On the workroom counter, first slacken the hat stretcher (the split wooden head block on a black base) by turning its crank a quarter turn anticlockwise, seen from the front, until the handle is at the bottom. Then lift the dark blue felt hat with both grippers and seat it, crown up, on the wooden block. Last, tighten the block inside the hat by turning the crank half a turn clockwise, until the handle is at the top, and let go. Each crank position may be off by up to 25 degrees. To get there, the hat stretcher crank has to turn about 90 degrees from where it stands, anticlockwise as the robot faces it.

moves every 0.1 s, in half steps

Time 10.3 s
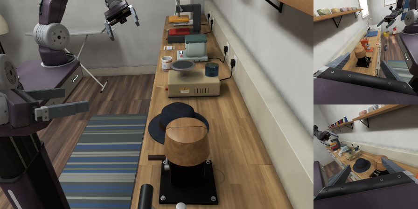C531 R443570383567530567571497430110e390495368 L462562503525540412409541493110e413497524

R500502500 L500502500
R500506502498498500500
R502510504496494502500
R505516511494488503500
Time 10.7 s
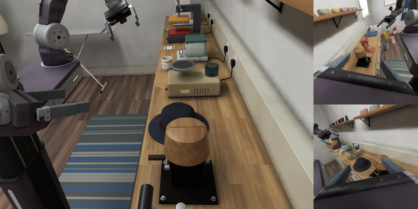C531 R443571383566532568573496431110e391495368 L462562503525540412409541493110e413497524

R508524517489482505500
R510534521485476507500
R510540523481472506500
R511540527479470506500
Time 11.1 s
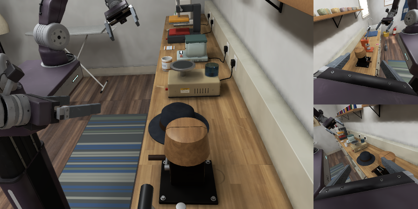C531 R445577388553541575583493445110e396496368 L462562503525540412409541493110e413497524

R511540527479470506495
R510540525477470506500
R510540523475470506500
R510540521475472506497
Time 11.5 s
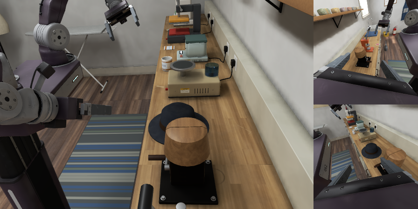C531 R448585393533555576594490467105e404497371 L462562503525540412409541493110e413497524

R510540521476472504494
R510540519476472502500
R510540519476472502497
R510538519474472501500
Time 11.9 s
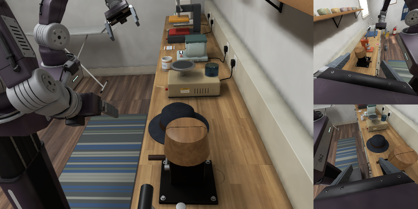C531 R450593398515569571599489489096e411497376 L462562503525540412409541493110e413497524

R510538519474472499497
R510538517474474497500
R512536517474474497497
R512536517474472497500
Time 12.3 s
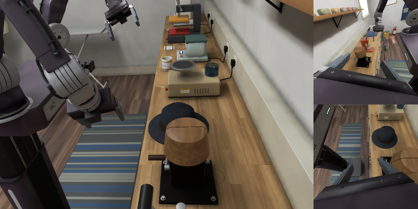C531 R453601402502581558599489512090e416498382 L462562503525540412409541493110e413497524

R513536515474472495497
R513536515474474495500
R513536515475474493497
R513536515475472493500
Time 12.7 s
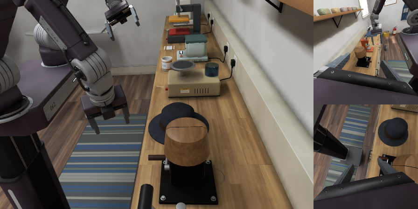C531 R457609406494592539593491536084e421499389 L462562504525540412409541493110e413497524

R515536516475472491497
R517536516477472492500
R517536516477472492496
R517534516477472490500
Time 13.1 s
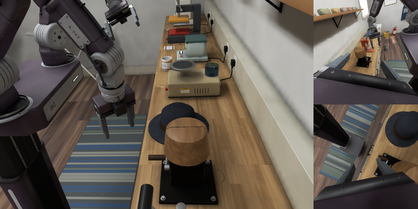C531 R460616409492597523584494554077e426501397 L462562504525540412409541493110e413497524

R517534516477472490497
R517534516479472490500
R517536516479470488497
R519536516479470488500
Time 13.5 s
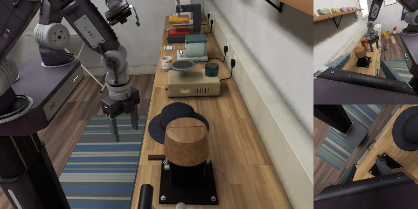C531 R465624413497600503568499573071e430504405 L462562504525540412409541493110e413497524

R520536518481470488500
R520536518481470488500
R520536518481468488500
R520536520483468488500
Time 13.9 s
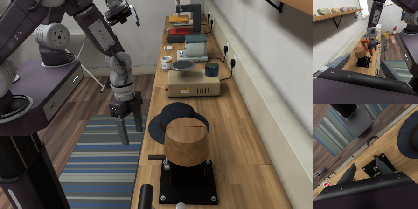C531 R469631417504600491552505585071e434509414 L462562504525540412409541493110e413497524

R522536520483468488500
R522536520483468488500
R520534520485468488500
R520534520487470489500
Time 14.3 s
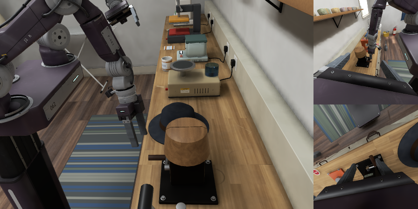C531 R474639422516597481529514595071e437516423 L462562504525540412409541493110e413497524

R520532518487470491500
R519528516489474493500
R515524516491478493500
R511520511493482493500
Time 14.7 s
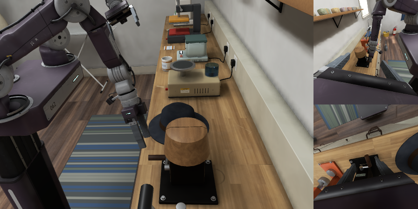C531 R478644426525594477513521597071e438522429 L462562504525540412409541493110e413497524

R507514507494486495500
R504508504
hold
hold
hold
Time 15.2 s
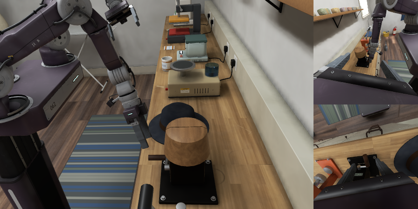C531 R479646427527593476509522597071e439525431 L462562504525540412409541493110e413497524

R496502498500498500500
R498504496500498500494
R501512494
R503522492500500500487
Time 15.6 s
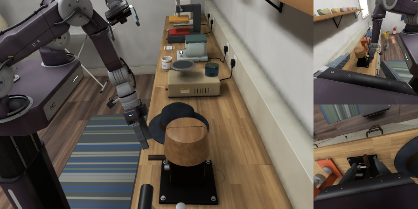C531 R479647427527593476508523597065e439525431 L462562504525540412409541493110e413497524

R509538491
R513550487500500498492
R516552485
R514550485502498500493
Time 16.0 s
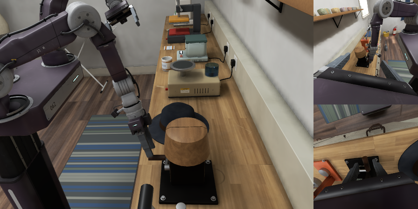C531 R482656425527593476508523597050e443534431 L462562504525540412409541493110e413497524

R511544487
R509538489500500498477
R507530491
R505522492
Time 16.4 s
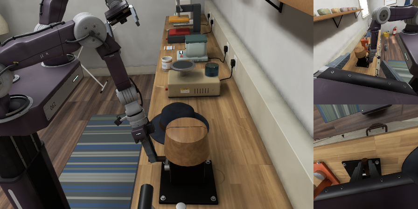C531 R484664423527593476507523597022e446541430 L462562504525540412409541493110e413497524

R505512494
R505508494
hold
hold
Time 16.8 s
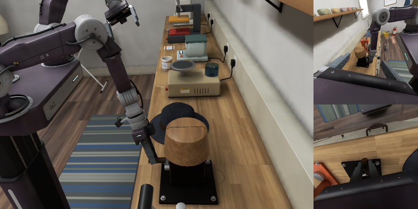C531 R485665422527593476507522597022e447543430 L462562504525540412409541493110e413497524

hold
R502508496
R503516494
R503524492502500498500
R503530492
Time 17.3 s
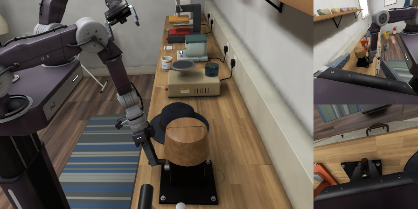C531 R485668422528593477507522597022e448545429 L462562504525540412409541493110e413497524

R501534490504500498500
R501534490504500496500
R499532486
R498528484504500498500 L500502500
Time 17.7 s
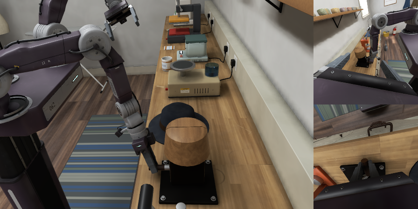C531 R485673418529593478508521597022e449550427 L462562503525540412409541493110e413497524

R496524478504500498500
R497518472504500498500
R495512467504500498500
R495506467504500498510
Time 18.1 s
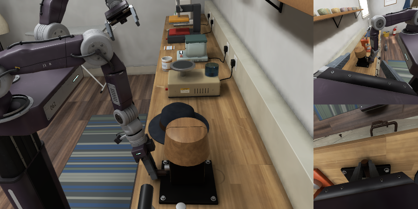C531 R484677414530593480507518598022e451552423 L462562504525540412409541493110e413497524

R495502473
R496498481500500498518 L496500496
R497496490
R498494498
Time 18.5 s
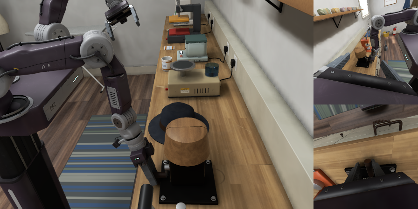C531 R484677410531593481507517598042e452551420 L462562503525540412409541493110e413497524

R498496500
hold
hold
hold
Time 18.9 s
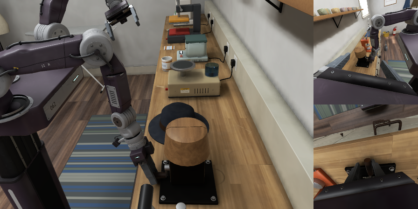C531 R484676410531593481507517598042e452551420 L462562504525540412409541493110e413497524

hold
hold
R496504498 L496502498
hold
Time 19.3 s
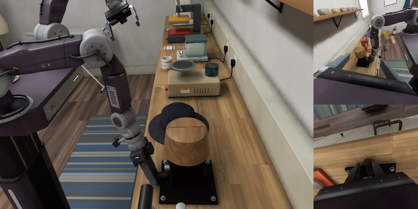C531 R484676410531593481507517598042e452551420 L462562504525540412409541493110e413497524

hold
hold
R494492499 L500506498502500498500
R490480501 L506514501505500494500
R487468507500498500500 L512526501507502489500
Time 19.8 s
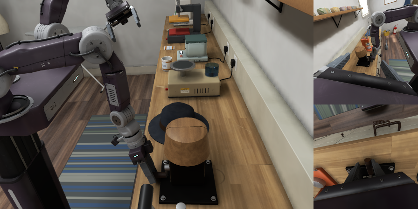C531 R483674410531593481507517598042e452549420 L463563504525541412410542493110e414498524

R485458513498494500500 L514534503512502485500
R484456519494488499500 L520544506514502481500
R487460525490482499500 L525550507516502479500
R493468529486476499500 L527554507518504478500
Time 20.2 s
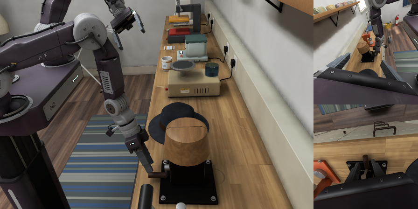C531 R481664415534592480497523597042e449540424 L469573505530545416417556501110e417500526

R499476532484472498505 L529554507518504478496
R501480534484468498500 L529552509518502478500
R501482534484468498511 L527552509518502478494
R503482534484468496500 L525552507516502477500
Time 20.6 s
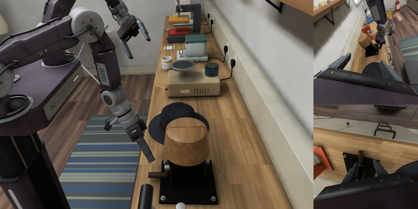C531 R481659423540589477476534591053e444537432 L475584508535550421427568510104e421504529

R503484534484468496505 L525550507516502479500
R505484535484466498500 L527550509518502480500
R507484535482468498505 L529552509518502478496
R509484535482468496500 L529552507518502478500
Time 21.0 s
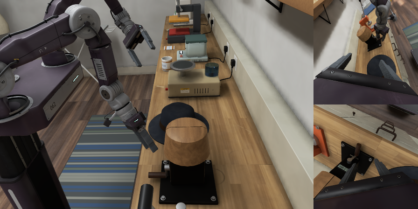C531 R483656430547585477456545578063e440536438 L482595509542553426439577520100e426508532

R509484535484468496505 L527550507518502478500
R511484535484468498500 L527550509518502478500
R511486535484468498506 L527550509518502478496
R513488535484468496500 L527550507516502477500
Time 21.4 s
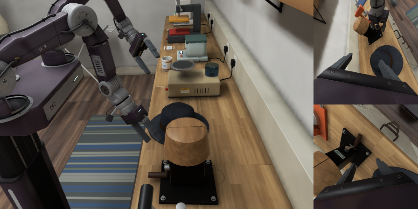C531 R485652438553582479440554559074e437536442 L488605512549554431453583532096e430514534

R515488536484466496505 L527550507516502477500
R517488536484466496500 L529550509518502478500
R519490536484468498505 L529550509518502478496
R519490536484468498500 L527550507516502477500
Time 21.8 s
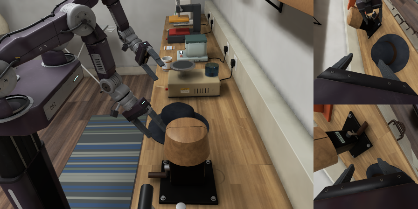C531 R490650446559579483429561536084e435536445 L495616513556553436468585542092e435522537

R519490536484468496505 L527550507516502477500
R521490536484468496500 L529548509518502478500
R523492536484468496500 L529548509518500478500
R525494537484466496500 L527548507516500477500
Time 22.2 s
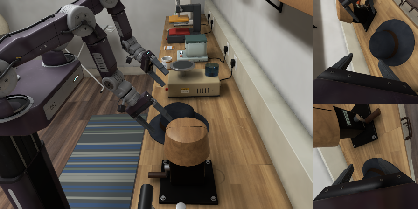C531 R495647454564576488425565511089e434537447 L501626515563550441483583553092e440532539

R525494535484466496500 L527548507516502477497
R525494535484468498500 L527548509518502478500
R526494537484468498500 L527548509518502478500
R525494535486468497500 L527546507516502479500
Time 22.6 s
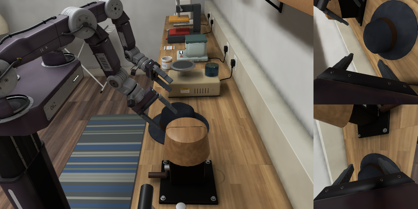C531 R500646461567574494426566488089e434539447 L507635517569547445496579562089e444544541

R523494532486470497500 L525542507514502481500
R521496528488474497500 L521536506514500481500
R520496524490478499500 L518532504512500483500
R514498519492482499500 L514524503509500489500
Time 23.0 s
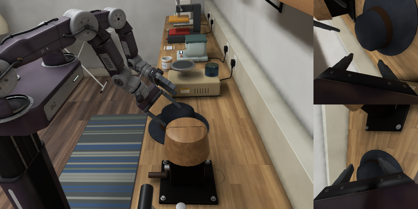C531 R506645468568573500432564466089e435540447 L513644518574542448508572569089e445555540

R509498513494486497500 L510518503507500493500
R503500506 L504510500505500494500
R500500502500496500500 L500504498
hold
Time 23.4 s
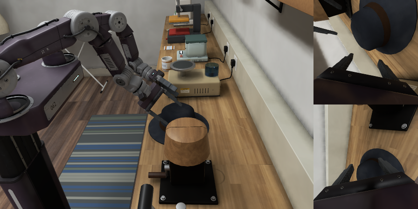C531 R507645470569573502434564461089e435541447 L514646519576541449510570571089e446559540

R498500498500500500500 L498502498
hold
hold
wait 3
L496500496
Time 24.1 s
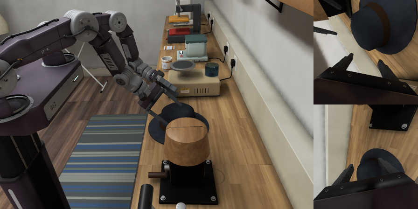C531 R507645470569573502434564461089e435541447 L514646519576541449510570571089e446559540

hold
hold
hold
R502508498 L501506494
R508518501 L505512486
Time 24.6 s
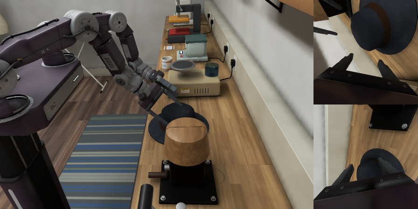C531 R507645470569573502434564461089e436542447 L514647518576541449510570571089e446559540

R516530506 L514520477
R523538508 L521528472
R527542513 L521530468
R524540516 L517530468
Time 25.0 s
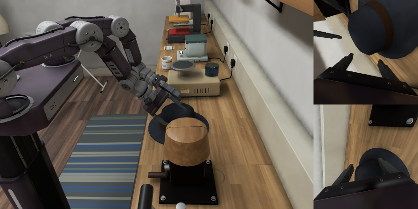C531 R512653472569573502433564461089e438551447 L518652513576541449510570571089e449565536

R516530518 L509522469
R510518519 L501514474
R504508519 L494506479
R501502514 L494502481
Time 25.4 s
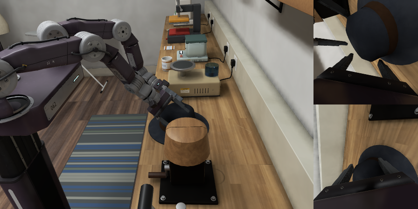C531 R515657476569573502434564461089e438559448 L519655508576541449510570571089e451567532

R501500510 L495500485
R501500510 L495502485
R501500510 L493502485
R501500510
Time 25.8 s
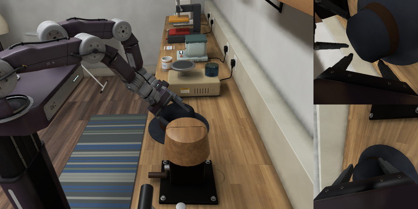C531 R515657477568573501433563460089e437560448 L519655507576541450510568572090e452567531

hold
hold
R501500508
L495500489
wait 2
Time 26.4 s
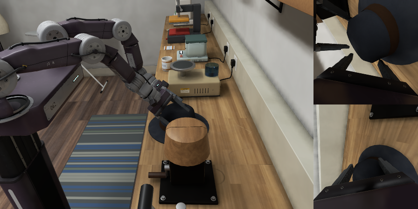C531 R515657477568573501433563460089e437560449 L519655506576541450510569572090e452567531

R501494506 L495496489
R502488504 L495488491
R502476504 L495478491
R500466504 L495470491
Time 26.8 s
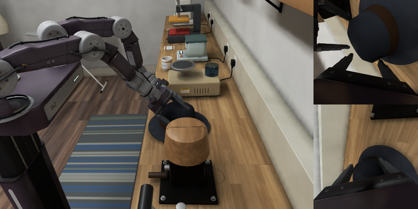C531 R516654478568573501433563460089e437558449 L519652506576541450510569572090e452564531

R499458506 L495460489
R499454506 L495456489
R499456506 L495458489
R500460504 L497464490
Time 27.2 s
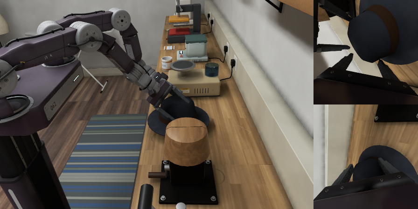C531 R516647478568573501434563460089e437550448 L519644506576542450510568572090e452555531

R502470504 L497474490
R502480504 L497482490
hold
L495498491
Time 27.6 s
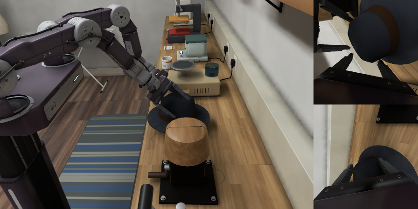C531 R516643478568573501433563460089e436547448 L519640506576541450510569572090e452551531

hold
hold
hold
R498486502504502498500 L497488492
R498472500504504498500 L497474490498504500500
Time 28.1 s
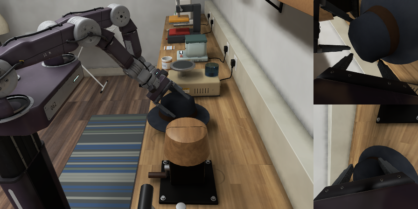C531 R516642478568573501433563461089e436546448 L519639505576541450510569572089e452551531

R496450498502506498500 L499454488498508500500
R495434493502508500500 L498436484498510500500
R493416487502510500500 L500416478498512500500
R492406481502512498500 L501406470496514502500
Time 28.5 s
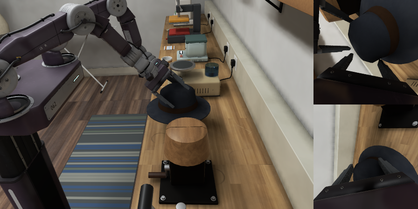C531 R515629477568573498431563464089e434536447 L519627504573541446514569571089e450539529

R490402475502514498500 L502402464496516502500
R491404469502514500500 L500404458498516500500
R494406459502512500500 L501408448498514500500
R495410451502512498500 L500412440498514500500
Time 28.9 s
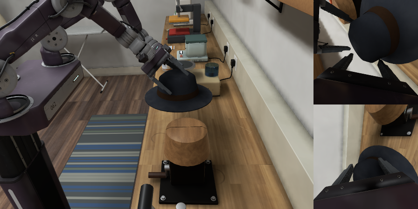C531 R514609470568573492428563470089e429521442 L520607496568542439520569570089e446524523

R494418443502514498500 L501418432496514500500
R494424435502514500500 L500426424496516500500
R495434427502514500500 L500436416498516500500
R496446419500514498500 L501446410498516500500
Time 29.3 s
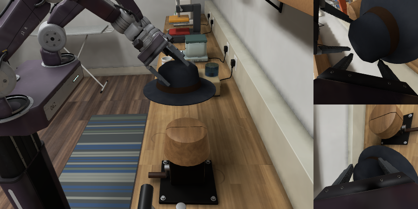C531 R512592455567573485426563478089e424510433 L522590480561542433527569567089e443513514

R495460413500514498500 L502458402496514502500
R495472409502514498500 L500470398496514502500
R495482405502514498500 L501484394498514500500
R496490403502512498500 L499492391498514500500
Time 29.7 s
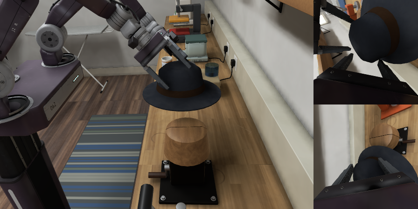C531 R511587436565573479424563484089e421503424 L523585460555542428533569564089e442510504

R496496401500512498500 L499498389498514500500
R494498401500514498500 L499498389498514500500
R494498401502514498500 L499498391498514502500
R496498403502514498500 L499498393496514502500
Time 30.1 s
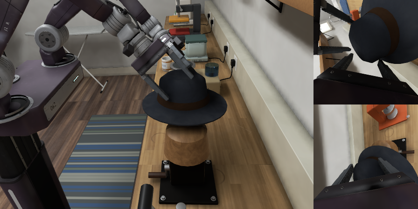C531 R511586415563573474423563491089e420499416 L524585438548542423538569561089e445512493

R495500405500514498500 L498500395496514500500
R495500411500512498500 L498500401498512500500
R495500425500510498500 L496500415498510502500
R496500441500508498500 L497500431498508502500
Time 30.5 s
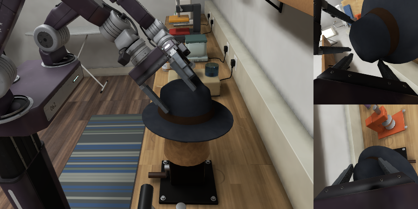C531 R510586399561573469423563496089e419497409 L524585421542541419542570558089e447516484

R496500461502506498500 L497500453498506500500
R498498478502504498500 L495500473498504500500
R499498492 L495500489
R498500500500502498500
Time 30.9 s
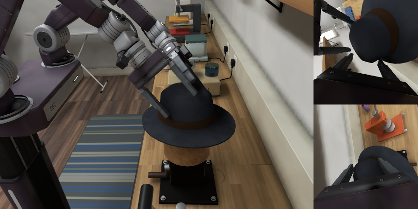C531 R510586393560573468423563499089e419497407 L524585414540541418544570557089e448518481

hold
hold
hold
R498508502502500500500 L494506497
R498516502 L494514497502500502500
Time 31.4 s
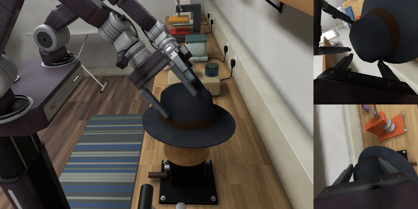C531 R510587393560573468423563499089e420497407 L524585414540541418544570557089e448518481

R500528502504500500500 L496526498504502502500
R500540502506500501500 L496538498504502502500
R500550502 L496550498
R498556502 L496556498
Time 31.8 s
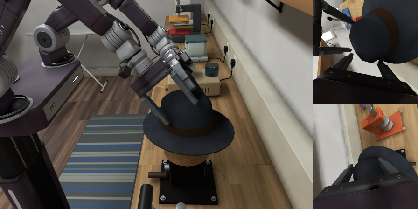C531 R510594393559574469422562500089e424500407 L524592414539544419543569558089e450522480

R496560502 L496560500500500502500
R496560502 L494560499
R496558502502500500500 L494556501500500500500
R494552501 L496552502
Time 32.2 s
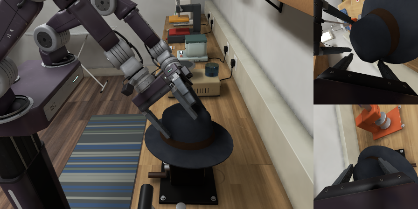C531 R510606393559575470422562501089e431506408 L524604414539544419543569558089e454529479

R496548500 L498548502
R498542500 L498542502
R500532500 L498534502
R500524500 L498526500
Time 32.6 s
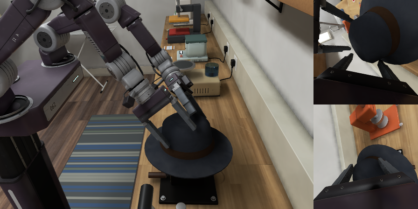C531 R509615393559575470421562501089e436510409 L525612414540544419544568559089e456536479

R500518502 L494520499
R500512502 L494514499
hold
hold
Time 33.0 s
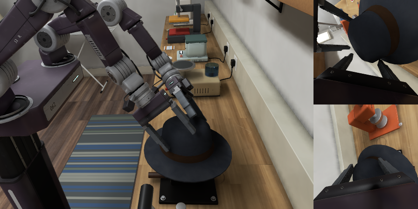C531 R508617392559575470421562500089e437512409 L525615415540544420544568559089e457538479

hold
R500502502 L496504500
R496502500 L500504502
R489500493 L505502511
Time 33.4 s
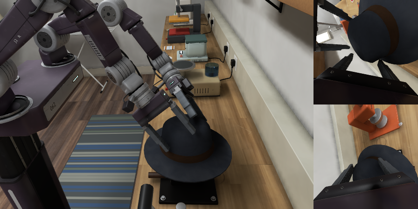C531 R508617392559575470421562501089e437512409 L526615415539544419543568559089e457538479

R479496488 L508498521
R469486487 L507490533
R459474490 L504482545
R452468493 L499478550
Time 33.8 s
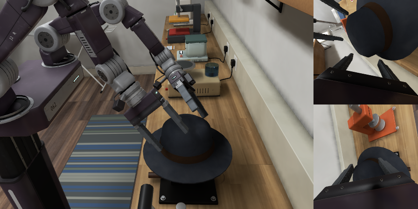C531 R502613390559575470422562501089e433507407 L528613423539544419543569558089e458537483

R452466495 L497480552
R464474496 L498484542
R476484498 L497490528
R488496497 L499496512
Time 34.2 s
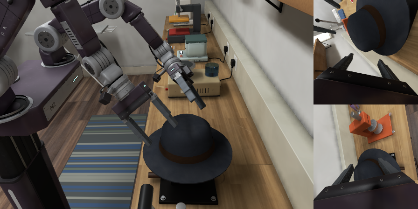C531 R495608389559575470422562501089e426501406 L527609430539544419543569558089e457534489

hold
hold
R496502500
hold
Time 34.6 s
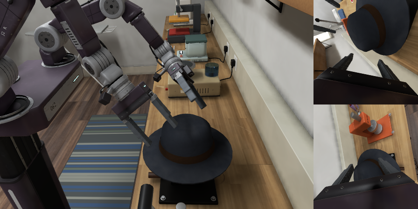C531 R495608389559575470422562501089e426501406 L528609430539544419543569558089e457534489

hold
hold
R498500502 L498502502
L498502502
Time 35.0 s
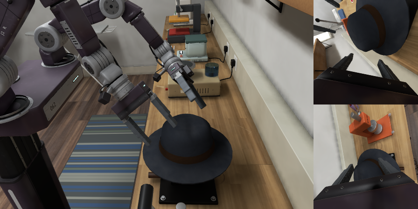C531 R495608390559575470422562501089e426501406 L527609431539544419543569558089e457534489

hold
R496502500
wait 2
R497510490496500500500 L502498504
R496518476490498501500 L505492509
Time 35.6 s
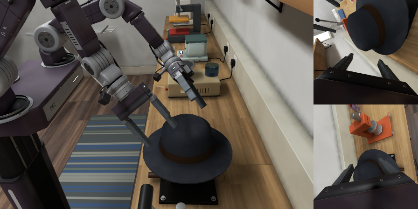C531 R495609388559574469422562500089e426501406 L528609431539544419543569558089e457534489

R496532459484494500500 L513486515
R493544445478492502500 L520482520
R489554433472490503500 L525476527
R483562428466488503494 L527472531
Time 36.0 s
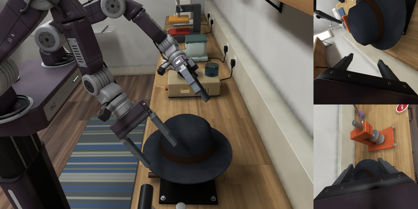C531 R494618376560569460421559484089e435509403 L533604436539544419543569558089e457534492

R474568435464486502500 L527474529
R465568446464484502489 L524478524
R458568460466482503500 L516482518
R450572475468480503495 L509488511
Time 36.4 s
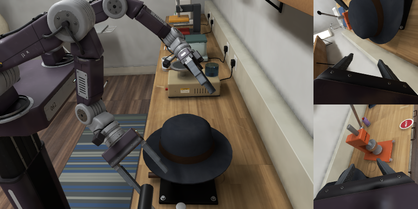C531 R487633366564560452423550460073e447527399 L538600440539544419543569558089e458535495

R440572492468480503500 L503496506
R437572508470478503495
R435570526470476503500 L498500502
R434568538472474503495
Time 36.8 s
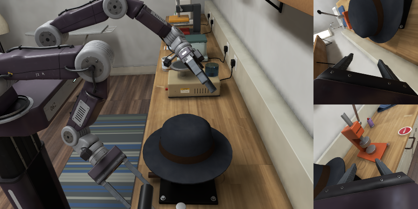C531 R474648369571551451431537438063e455554402 L538599441539544419543569558089e458535496

R437564550474472503500
R442560559476472504496
R451554566476470504500
R463546571478470504496
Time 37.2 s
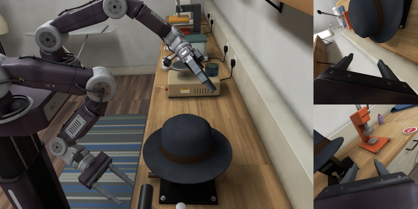C531 R463659381579544458445522419055e449580420 L538599441539544419543569558089e458535496

R477540572480470504500
R489532573480470504500
R501526570481468506500
R511518569483468506500
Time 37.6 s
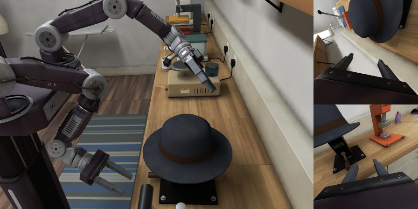C531 R461665395585542469462509408055e436589440 L538599441539544419543569558089e458535496

R524512565483468506500
R528506559485468507500
R529502549487472505500
R526500539490476503500
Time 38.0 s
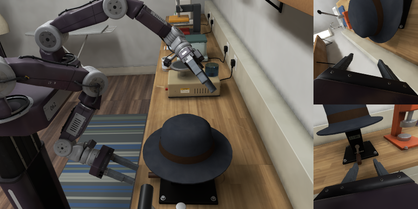C531 R468666408589543484485496401055e436586441 L538599441539544419543569558089e458535496

R519498528494482503500
R512498517498488502500
R505500509
R500502504500498500500
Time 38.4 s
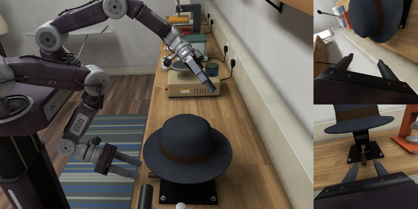C531 R471666412589543490492493401055e439584438 L538599441539544419543569558089e458535496

R498502502
hold
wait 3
R498502498 L496502498
hold
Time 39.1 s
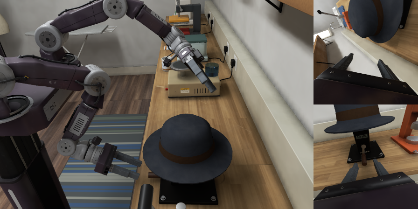C531 R471666412589544490492493401055e439584438 L538599441539544419543569558089e458535496

hold
L498500498
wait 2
R506506499
R514510499500500500496
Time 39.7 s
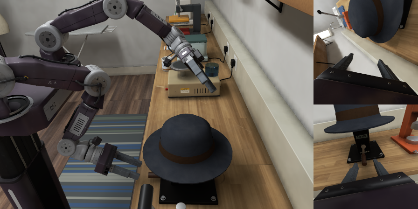C531 R472666412589544490492493401055e440584437 L538599441539544419543569558089e458535495

R524516500
R532522503500500500493
R536526502
R538526502498500500495
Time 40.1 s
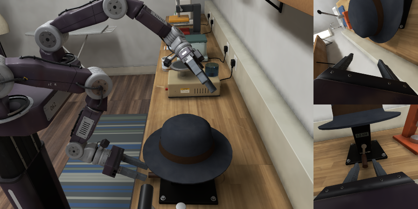C531 R478670412589543490492493401048e442585432 L538599441539544419543569558089e458535495

R534526501
R528524501500500502477
R518520500
R512514499
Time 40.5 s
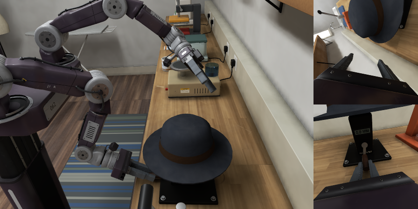C531 R484674412589544489492492401022e444586429 L538599441539544419543569558089e458535495

R510514499 L500504498
hold
hold
hold
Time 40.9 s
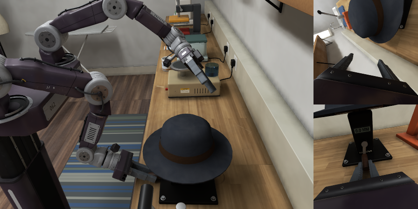C531 R485676412589544490492492401022e444587428 L538599441539544419543569558089e458536495

hold
hold
R503500506
R504496517498500500500
R503490526
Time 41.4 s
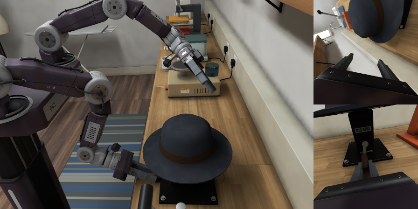C531 R485675413589544489492491401022e443586429 L538599441539544419543569558089e458536495

R503482534498500498500
R503476534498500498500
R503470532498500500500
R502466524498500500500
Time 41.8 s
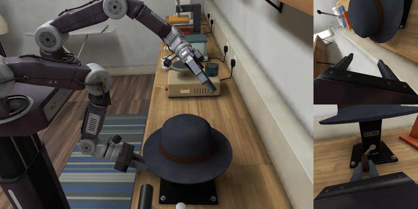C531 R486671419589544489492490401022e441581437 L538599441539544419543569558089e458535495

R500462518
R499460510
R500458504
R498458496
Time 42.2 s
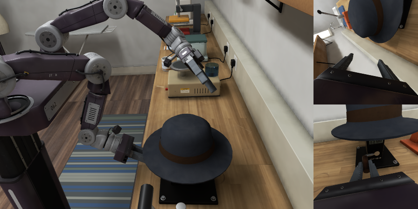C531 R487663423589544489493490401022e441573441 L539599441539544419543569558089e458535495

R499460490
R498462480
R497466472
R496472461
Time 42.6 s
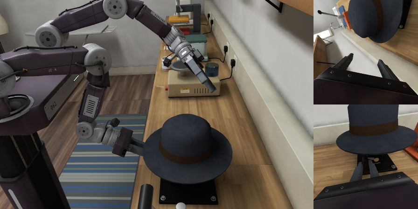C531 R486655422589544490493491401022e443566439 L538599442539544419543569558089e458535495

R495482451
R494492441 L499502494
R494500437
R495506447
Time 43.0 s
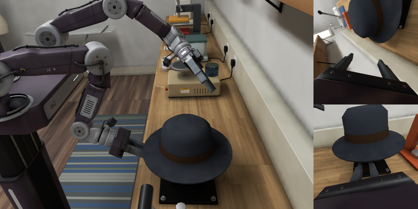C531 R486651414589544489492490401022e448564431 L538599442539544419543569558089e458536495

R498508464498500500523
L500500500
R498506496
hold
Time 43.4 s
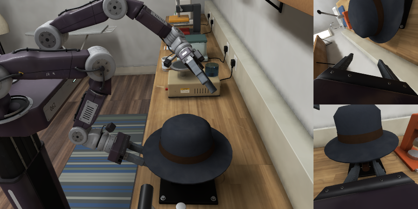C531 R486652409589544489493490401045e450566427 L539600440539544419543569558089e458536495

R496500500 L496500502
L494500497
hold
R498502498
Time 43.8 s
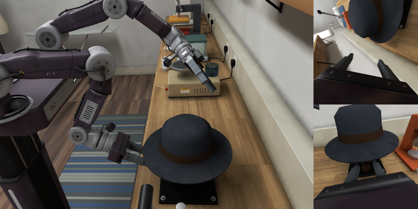C531 R485652410589544489493489401045e450566427 L538599441539544419543569558089e458535495

hold
L498502500
R494504499
R488506501
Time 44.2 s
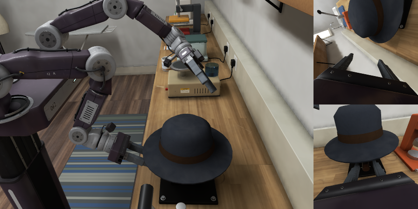C531 R485652409589544489492489401045e450566427 L538599441539544419543569558089e458535495

R478514502500500500508
R466520503
R455526504500500500506
R447532505
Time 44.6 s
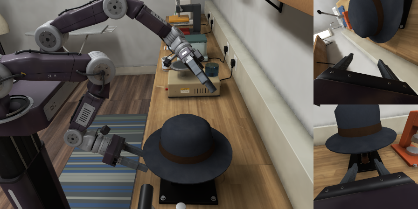C531 R479656410589544489493489401059e447572432 L538599441539544419543569558089e458535495

R447534505
R449532505
R459526504
R470520503
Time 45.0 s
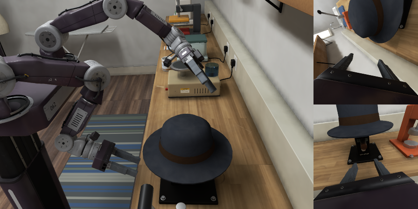C531 R469662411589544489493489401059e438582441 L538599441539544419543569558089e458535495

R480512500
R490506499
hold
R498504500
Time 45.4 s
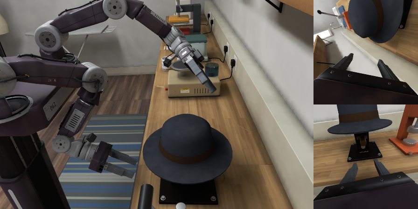C531 R467663411589544488492489401059e436584443 L538599441539544419543569558089e458535495

hold
hold
hold
hold
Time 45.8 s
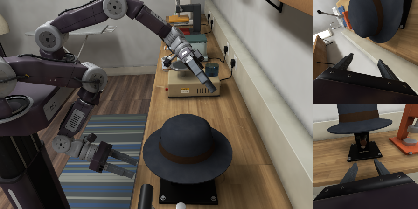C531 R467663412589544488492489401059e435584444 L538599441539544419543569558089e458535495

hold
hold
hold
hold
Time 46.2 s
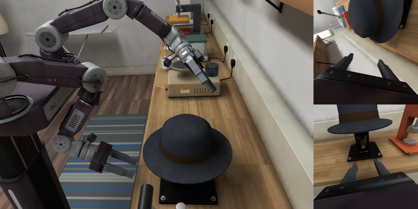C531 R467663412589544488492489401059e435584443 L538599441539544419543569558089e458535495

done
